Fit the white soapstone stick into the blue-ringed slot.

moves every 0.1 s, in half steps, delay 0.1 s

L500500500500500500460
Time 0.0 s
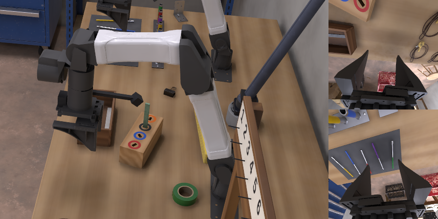C538 R494727646503600499493499400075 L485726498503600500493501400075

L497502505503504500460
L493502517506512500460
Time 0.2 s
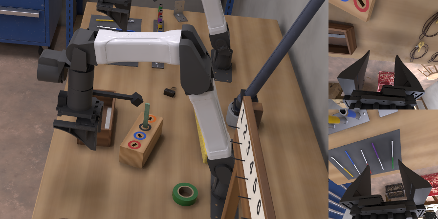C538 R494727646503600499493499400075 L485726499503600501493501400057

L491504526510522502470
L489504539515532502500
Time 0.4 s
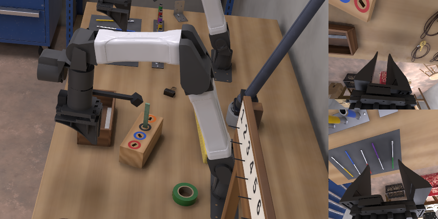C538 R494727646503600499493499400075 L484726500503600502489503401018

L489504545518538503500
L488504547517540504500
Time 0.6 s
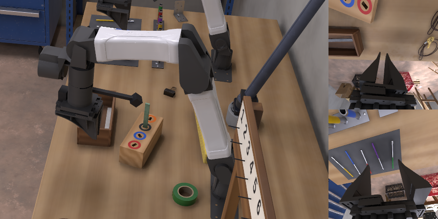C538 R494727646503600499493499400075 L484726504503600508478508403015

L490502549517540504500
L491500548517538504500
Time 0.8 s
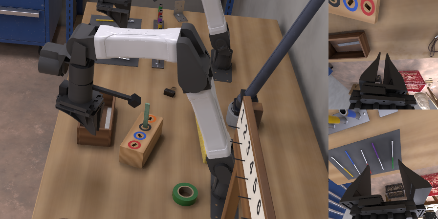C538 R494727646503600499493499400075 L483726508503599512465513407015

L494498548518538503500
L497498548518538503500
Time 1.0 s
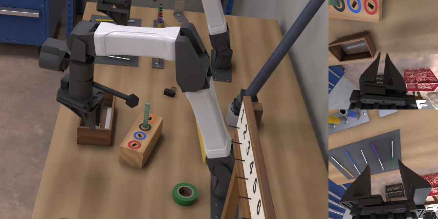C538 R494727646503600499493499400075 L483726512504598518453517413015

L497498548517538504500
L497500548518538505500
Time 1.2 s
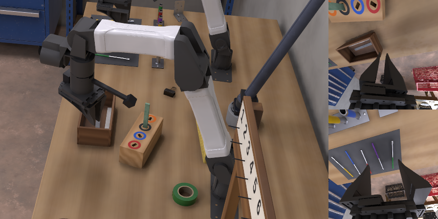C538 R494727646503600499493499400075 L483726517505597523442522421015

L497500551518538505500
L497498551518538505500
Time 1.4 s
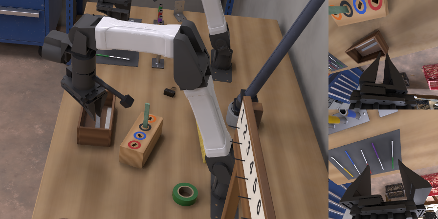C538 R494727646503600499493499400075 L483725521507596528432525431015

L495498552518538505500
L495498552519538507500
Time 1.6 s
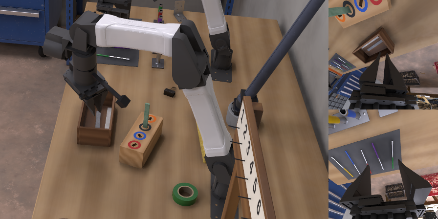C538 R494727646503600499493499400075 L482725526508594532424527441015

L498500552519536507500
L499502554519536510500
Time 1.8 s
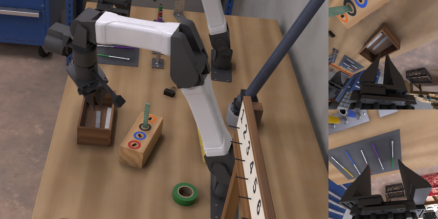C538 R494727646503600499493499400075 L482725530510592537416528453015

L499504554519536510500
L499508554521536508500
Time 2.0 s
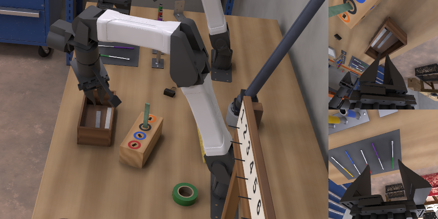C538 R494727646503600499493499400075 L482724535512590541410528465015

L504516553519536507500
L508522554521536508500
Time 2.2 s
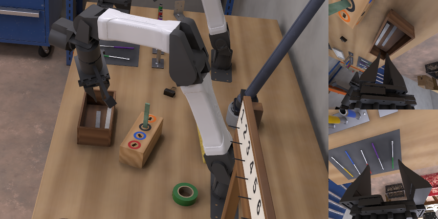C538 R494727646503600499493499400075 L483725540515588546406528478015

L511524549519532507500
L512524540517526507500
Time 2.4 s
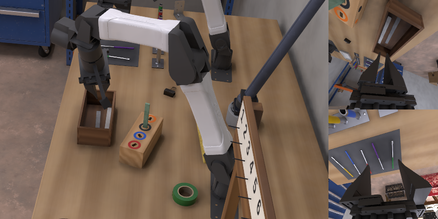C538 R494727646503600499493499400075 L483727545518585550404525491015

L507516526510516505500
L506508513505508503500
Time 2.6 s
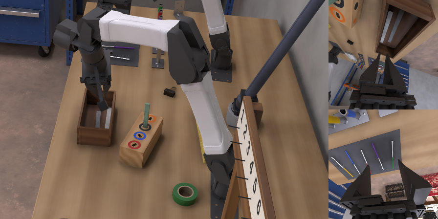C538 R494727646503600499493499400075 L484729548520583552403523500015

L504500507
hold
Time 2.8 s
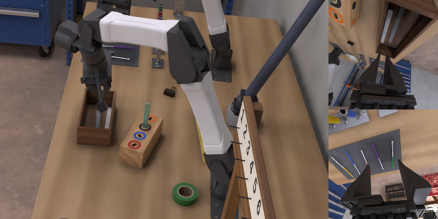C538 R494727646503600499493499400075 L484730549520583552403523501015

hold
L504506499503504497500
L505524490502506493500
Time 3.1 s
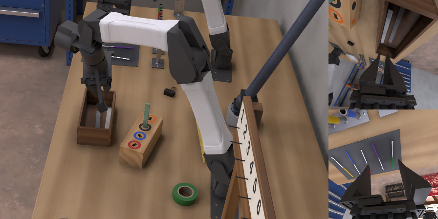C538 R494727646503600499493499400075 L484730549520583552403523501015

L508542488504512489500
L507560483507516486500
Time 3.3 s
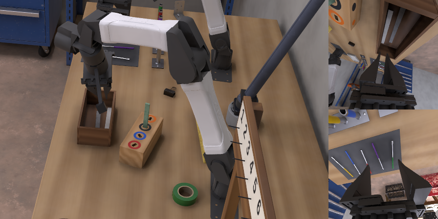C538 R494727646503600499493499400075 L485731548522582552403524503015

L511570485508516485500
L513572491506512489500
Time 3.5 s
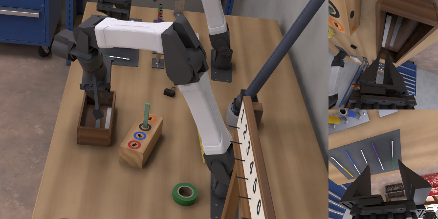C538 R494727646503600499493499400075 L485735547527581552404526509015

L513556499
L511536504503502500500
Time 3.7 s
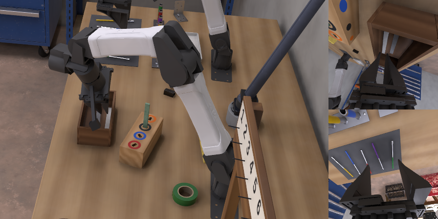C538 R494727646503600499493499400075 L486742546532579552405530514015

L511526504
L515522502
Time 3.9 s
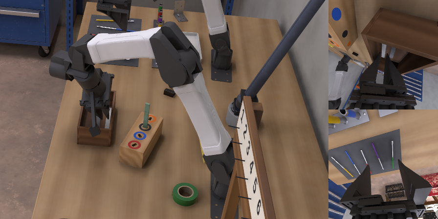C538 R494727646503600499493499400075 L487746546533579553406529515015

L514520504502500499500
L511524504502500499500
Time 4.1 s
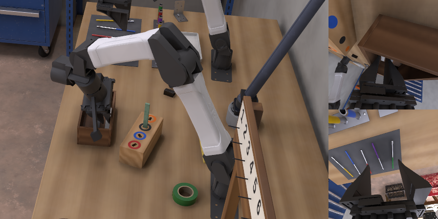C538 R494727646503600499493499400075 L488749546533578552406530515015

L510524505500500497500
L508526503
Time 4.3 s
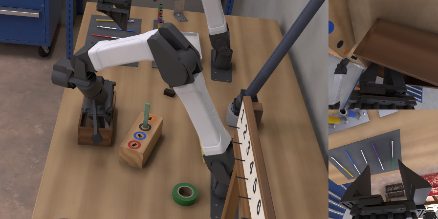C538 R494727646503600499493499400075 L488751546533579553406530515015

L506524500501502502500
L501518502499502511500
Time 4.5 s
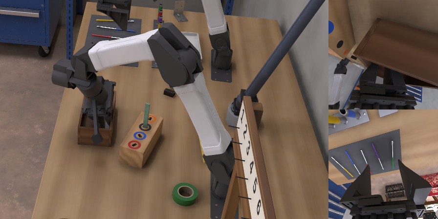C538 R494727646503600499493499400075 L488751546532579553406529514015

L494520500498500510500
L485522498495496504500
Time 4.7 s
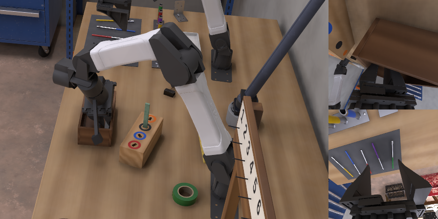C538 R494727646503600499493499400075 L488751546530579553404526515015

L476522497495494507500
L470520499496492514500
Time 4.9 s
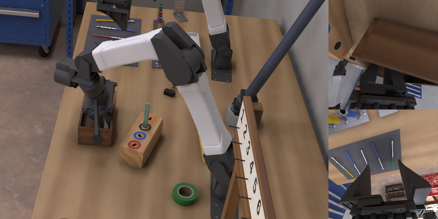C538 R494727646503600499493499400075 L487751545528580553404525513015

L460518497494492521500
L455518497496494525500
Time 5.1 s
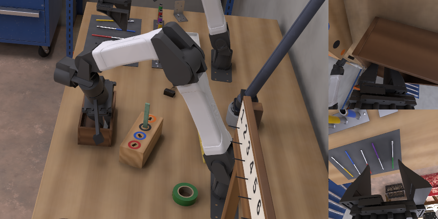C538 R494727646503600499493499400075 L487751546526580554404524510015

L455516494496496522500
L469514495496498517500
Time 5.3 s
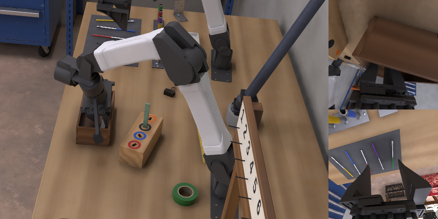C538 R494727646503600499493499400075 L484751546520581554402520508015

hold
L480512496495500510485
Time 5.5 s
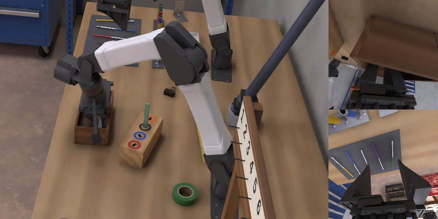C538 R494727646503600499493499400075 L483751546518582554402517507015

L482512495
hold
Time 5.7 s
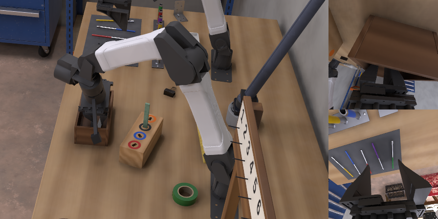C538 R494727646503600499493499400075 L482752546518582554402516507015

hold
hold
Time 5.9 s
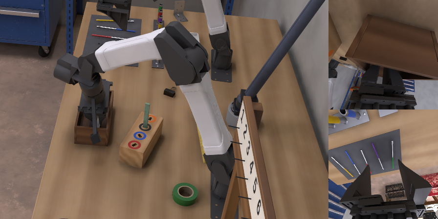C538 R494727646503600499493499400075 L482752546516582554401515507011

hold
hold
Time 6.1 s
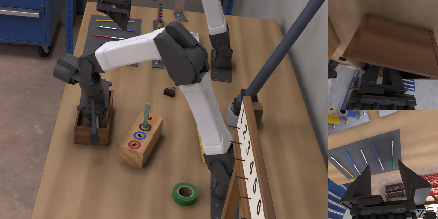C538 R494727646503600499493499400075 L481752546516582554401514507011

L493508492
L500496494
L506480495494502502500
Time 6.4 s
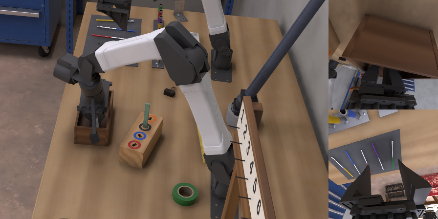C538 R494727646503600499493499400075 L481752546516582554401514507011

L503450495495502504500
L497420500
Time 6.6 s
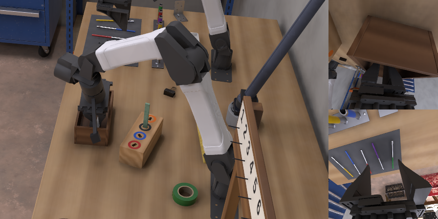C538 R494727646503600499493499400075 L482751545517583553401515507011

L490402504501502510500
L491404502
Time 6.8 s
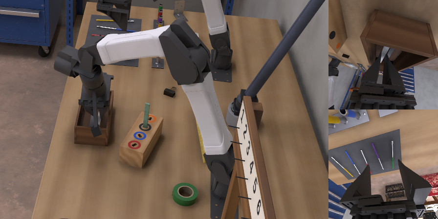C538 R494727646503600499493499400075 L482743545517583553401515507011

L496432501
hold
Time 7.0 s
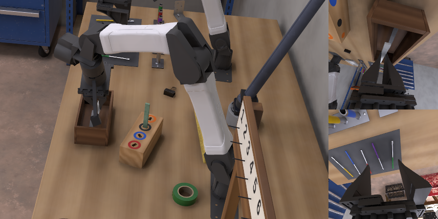C538 R494727646503600499493499400075 L481735546515583553401513507011

hold
hold
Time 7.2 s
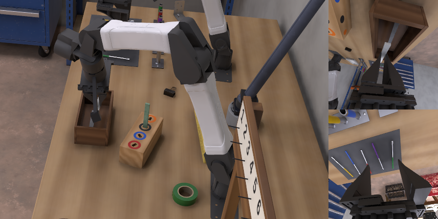C538 R494727646503600499493499400075 L482734545515583553401514507011

L509484495494506505500
L519478489487510509500
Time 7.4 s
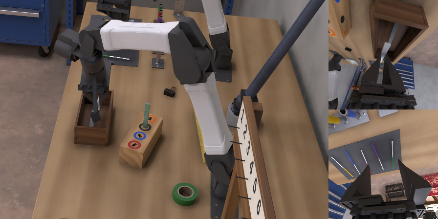C538 R494727646503600499493499400075 L482734545515584553401514507011

L528468481478514514500
L533460477473518518500
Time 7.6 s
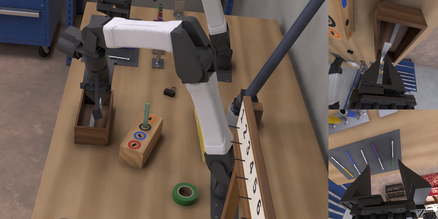C538 R494727646503600499493499400075 L484733544515587547401511510011

L536458471469520519500
L536460468469520516500
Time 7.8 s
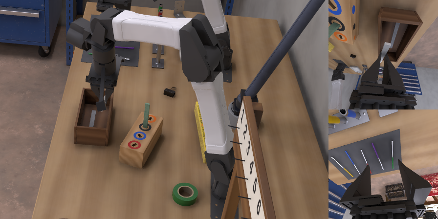C538 R494727646503600499493499400075 L486729542511592538401506515011

L535460467469522516500
L530460468469522516500
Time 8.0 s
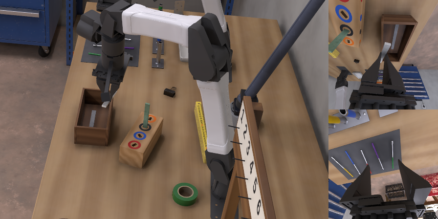C538 R494727646503600499493499400075 L489725539508596527402502521011

L526464469468522518500
L523470472469522516500
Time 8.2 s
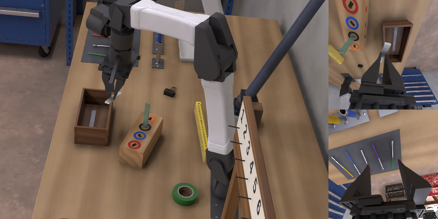C538 R494727646503600499493499400075 L492722536504599516404499528011

L521480476468522515500
L518488481469522514500
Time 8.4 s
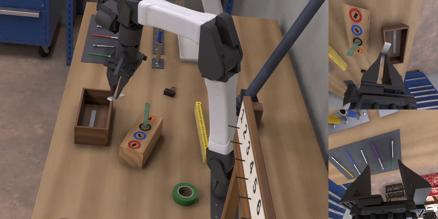C538 R494727646503600499493499400075 L494720533499600506407497535011

L517488483471524515500
L517480480470524518500
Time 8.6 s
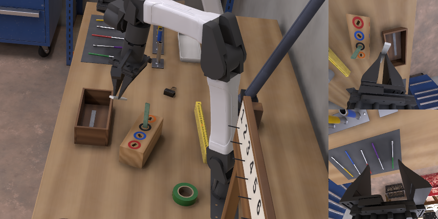C538 R494727646503600499493499400075 L495719532495600496410497542011

L517476480473524521500
L517476480473524521500
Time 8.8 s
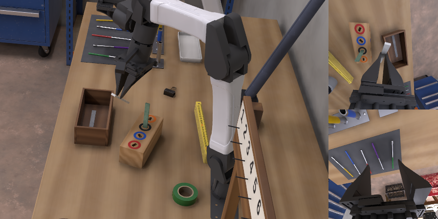C538 R494727646503600499493499400075 L496718530487598487413496550011

L518478479473524521500
L517482480473524521500
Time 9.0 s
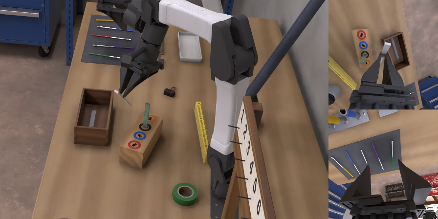C538 R494727646503600499493499400075 L498716529479596480418494557011

L515484481472524522500
L515486484473526524500
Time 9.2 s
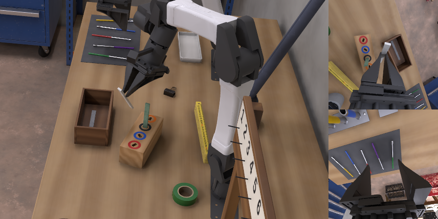C538 R494727646503600499493499400075 L499714527471592473423495564011

L514490485474526522500
L515492484474524522500
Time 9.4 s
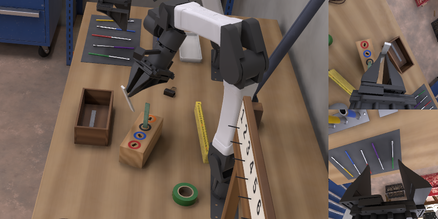C538 R494727646503600499493499400075 L501714526462587468430495571011

L514494485473524524500
L517496485473524524500
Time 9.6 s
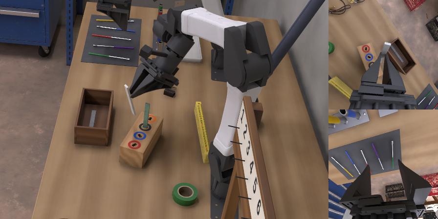C538 R494727646503600499493499400075 L502713524453581465436496576011

L517500485476524524500
L518502484476524524500
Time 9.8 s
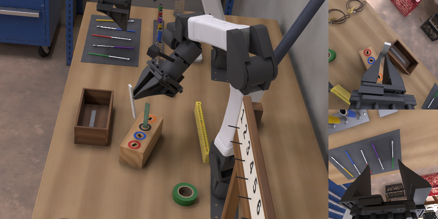C538 R494727646503600499493499400075 L503714523444574462442499582011

L521504484476526524500
L521506487477524523500
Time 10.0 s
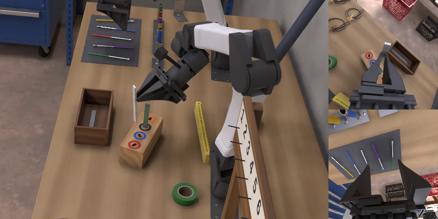C538 R494727646503600499493499400075 L505714522436566462450501586011

L516512491483514515500
L512520495490504506500
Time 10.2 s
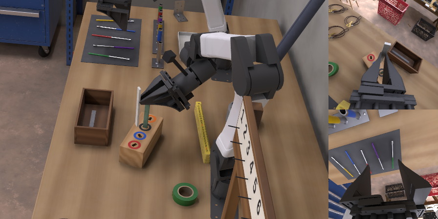C538 R494727646503600499493499400075 L507715521429559463456504590011

L507518499
L506516500
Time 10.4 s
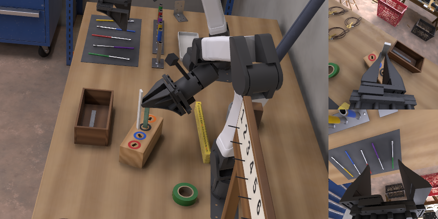C538 R494727646503600499493499400075 L508717521428558462457505590011

L503512500
L503510500
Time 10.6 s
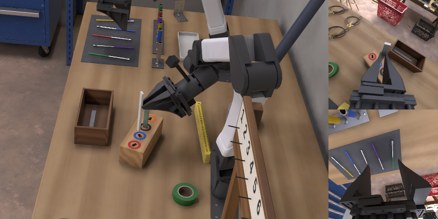C538 R494727646503600499493499400075 L509719521428558462457506590011

hold
hold
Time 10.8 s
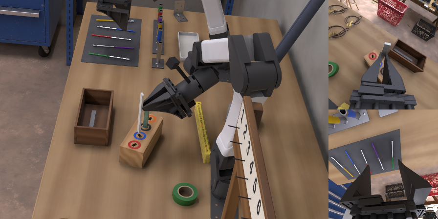C538 R494727646503600499493499400075 L509720521428558461456506590011

hold
L501502502498496501500
L504506502496490501500
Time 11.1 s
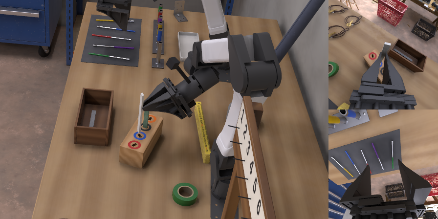C538 R494727646503600499493499400075 L509720521428558461456506590011

L504510502
L504512502
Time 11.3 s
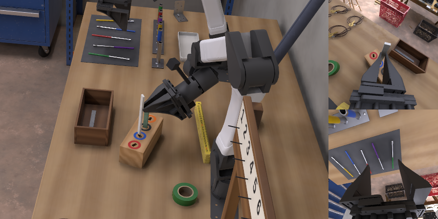C538 R494727646503600499493499400075 L509721520430557457453508588011

L503512500
L503516497
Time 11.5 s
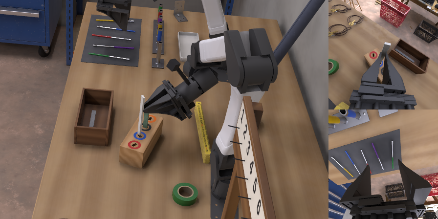C538 R494727646503600499493499400075 L509721520429557457452507588011

L503518497499500498500
L503518500
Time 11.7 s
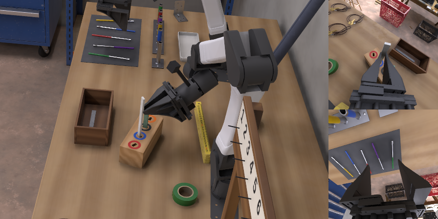C538 R494727646503600499493499400075 L510722520429557457452507588011

L503516500
hold
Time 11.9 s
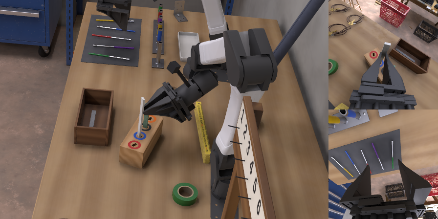C538 R494727646503600499493499400075 L509722520429556457453507588011

hold
L504516502
L505518503
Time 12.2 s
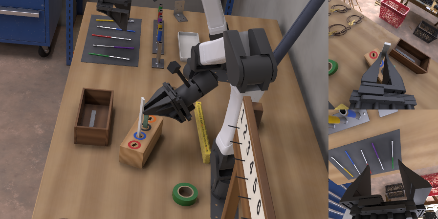C538 R494727646503600499493499400075 L509722520429555457453507588011

hold
L506520500502498496500
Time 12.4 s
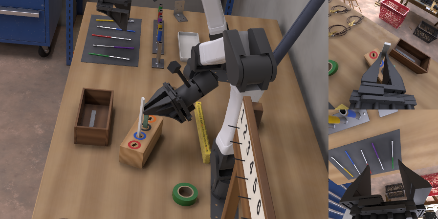C538 R494727646503600499493499400075 L510723520428555457453508588011

hold
hold
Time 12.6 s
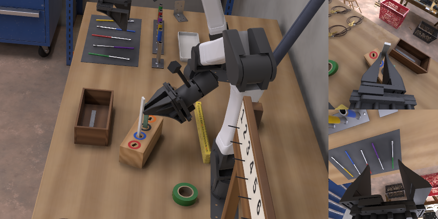C538 R494727646503600499493499400075 L510722520428554457453508588011

L507518502
L508516506
hold
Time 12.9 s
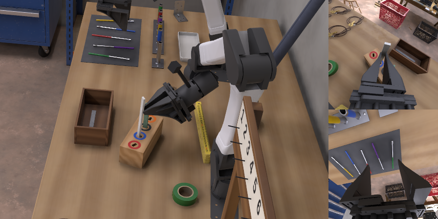C538 R494727646503600499493499400075 L510722520428554456453508588011

L509518508
hold
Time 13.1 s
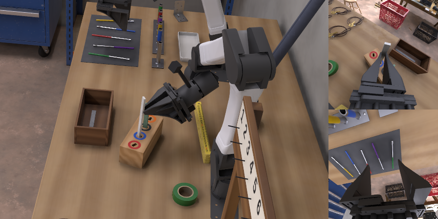C538 R494727646503600499493499400075 L510722521428553456453509588011

hold
hold
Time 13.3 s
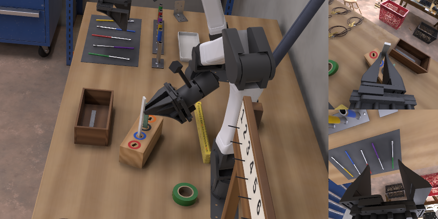C538 R494727646503600499493499400075 L510722521428553456453509588011

L505520503506496492500
L505522503
L508522503
hold
L508522503
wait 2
L508526503
L508528501
L510528502
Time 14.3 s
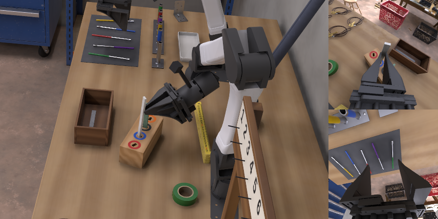C538 R494727646503600499493499400075 L510722521428553456453509588011

L513526502
hold
hold
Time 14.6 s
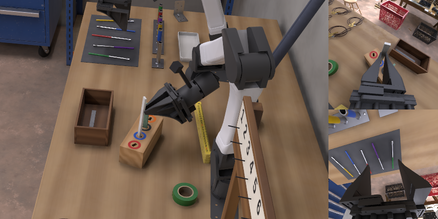C538 R494727646503600499493499400075 L510722521427553456453509588011

hold
L503524500503498492500
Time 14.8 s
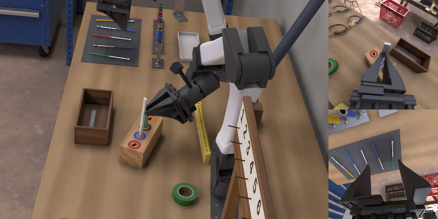C538 R494727646503600499493499400075 L511723521428554456452508588011

L500524497
L503520500
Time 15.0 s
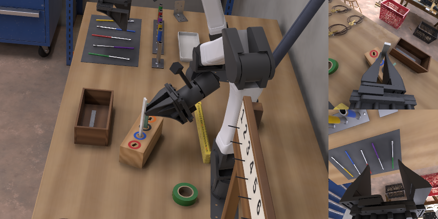C538 R494727646503600499493499400075 L511723521428554456452508587011

L507514502
hold
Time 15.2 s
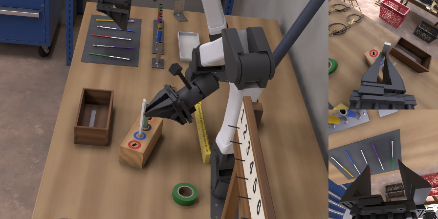C538 R494727646503600499493499400075 L510724521429554456453508588011

L506512500
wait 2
L500520497
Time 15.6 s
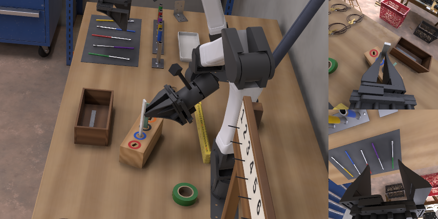C538 R494727646503600499493499400075 L511724521429555456452508588011

L495528494
L496538493
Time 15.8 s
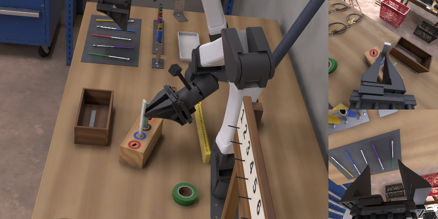C538 R494727646503600499493499400075 L510725520429555456452508588011

L499544496500498494500
L500542494
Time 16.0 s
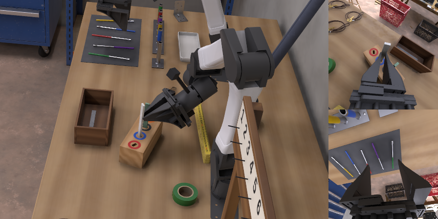C538 R494727646503600499493499400075 L510728520429556457452508588011

L502536496
L503528495
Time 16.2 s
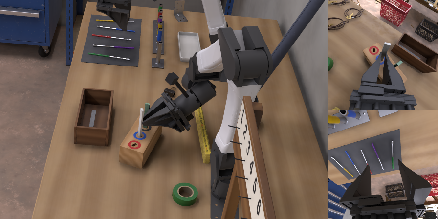C538 R494727646503600499493499400075 L510732520430556456452508587011

L502524496
hold
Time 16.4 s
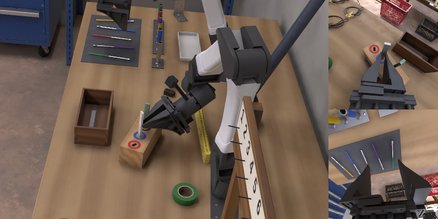C538 R494727646503600499493499400075 L510734520430556456452508587011

hold
L502504499502500499510
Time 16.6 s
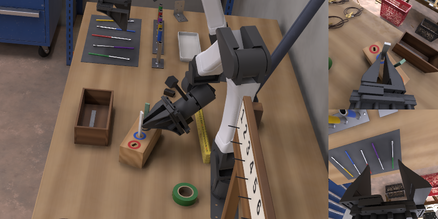C538 R494727646503600499493499400075 L510734520430556456452508587011

L503494503504500499505
L511492506
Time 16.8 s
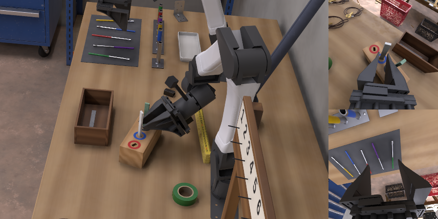C538 R494727646503600499493499400075 L510734520430556456453508588021

L522490510502498499500
L537484518498498501500
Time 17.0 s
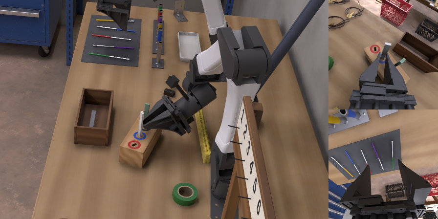C538 R494727646503600499493499400075 L511733520430556456452508587016

L548480522498496501500
L554478522498496501500
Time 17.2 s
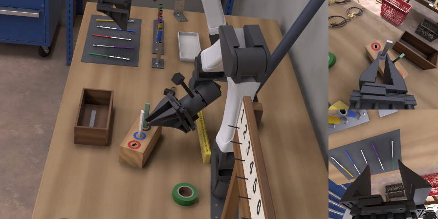C538 R494727646503600499493499400075 L515731522429555455452509587016

L551476519498498501540
L543478516498498501540
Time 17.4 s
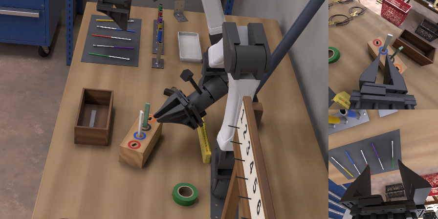C538 R494727646503600499493499400075 L520728524429554454451509586016

L532480512500498500535
L519488510
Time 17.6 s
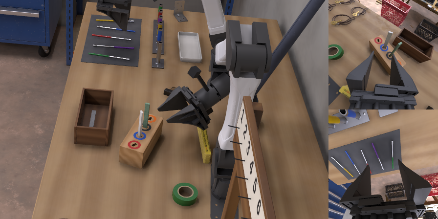C538 R494727646503600499493499400075 L524726525429553454450508586056

L510496505
hold
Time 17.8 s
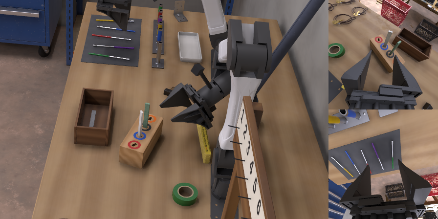C538 R494727646503600499493499400075 L525725526429553454450508586060

hold
hold
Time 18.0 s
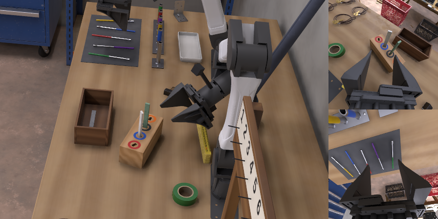C538 R494727646503600499493499400075 L525725526429554454450508586060

hold
hold
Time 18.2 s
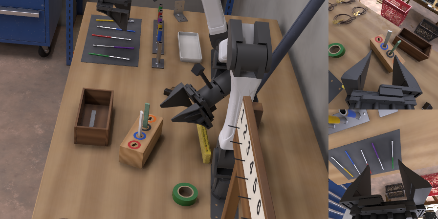C538 R494727646503600499493499400075 L525725526429553454450508586060

hold
hold
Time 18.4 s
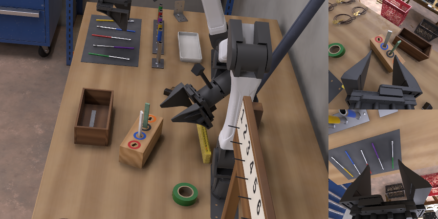C538 R494727646503600499493499400075 L525725526429553454450508586060

hold
hold
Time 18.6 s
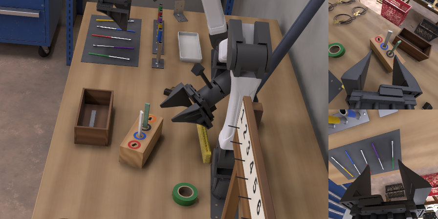C538 R494727646503600499493499400075 L525725526429553454450508586060

hold
hold
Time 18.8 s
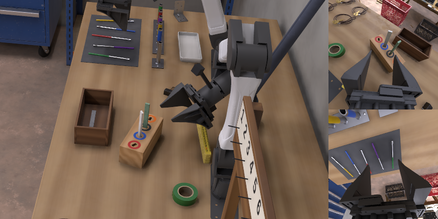C538 R494727646503600499493499400075 L525725526429553454450508586060

hold
hold
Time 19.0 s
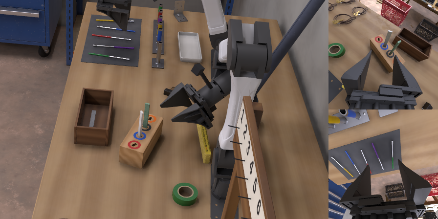C538 R494727646503600499493499400075 L525725526429553454450508586060

hold
hold
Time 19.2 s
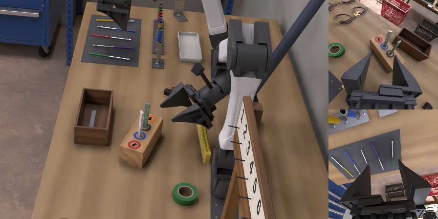C538 R494727646503600499493499400075 L525725526429553454450508586060

done
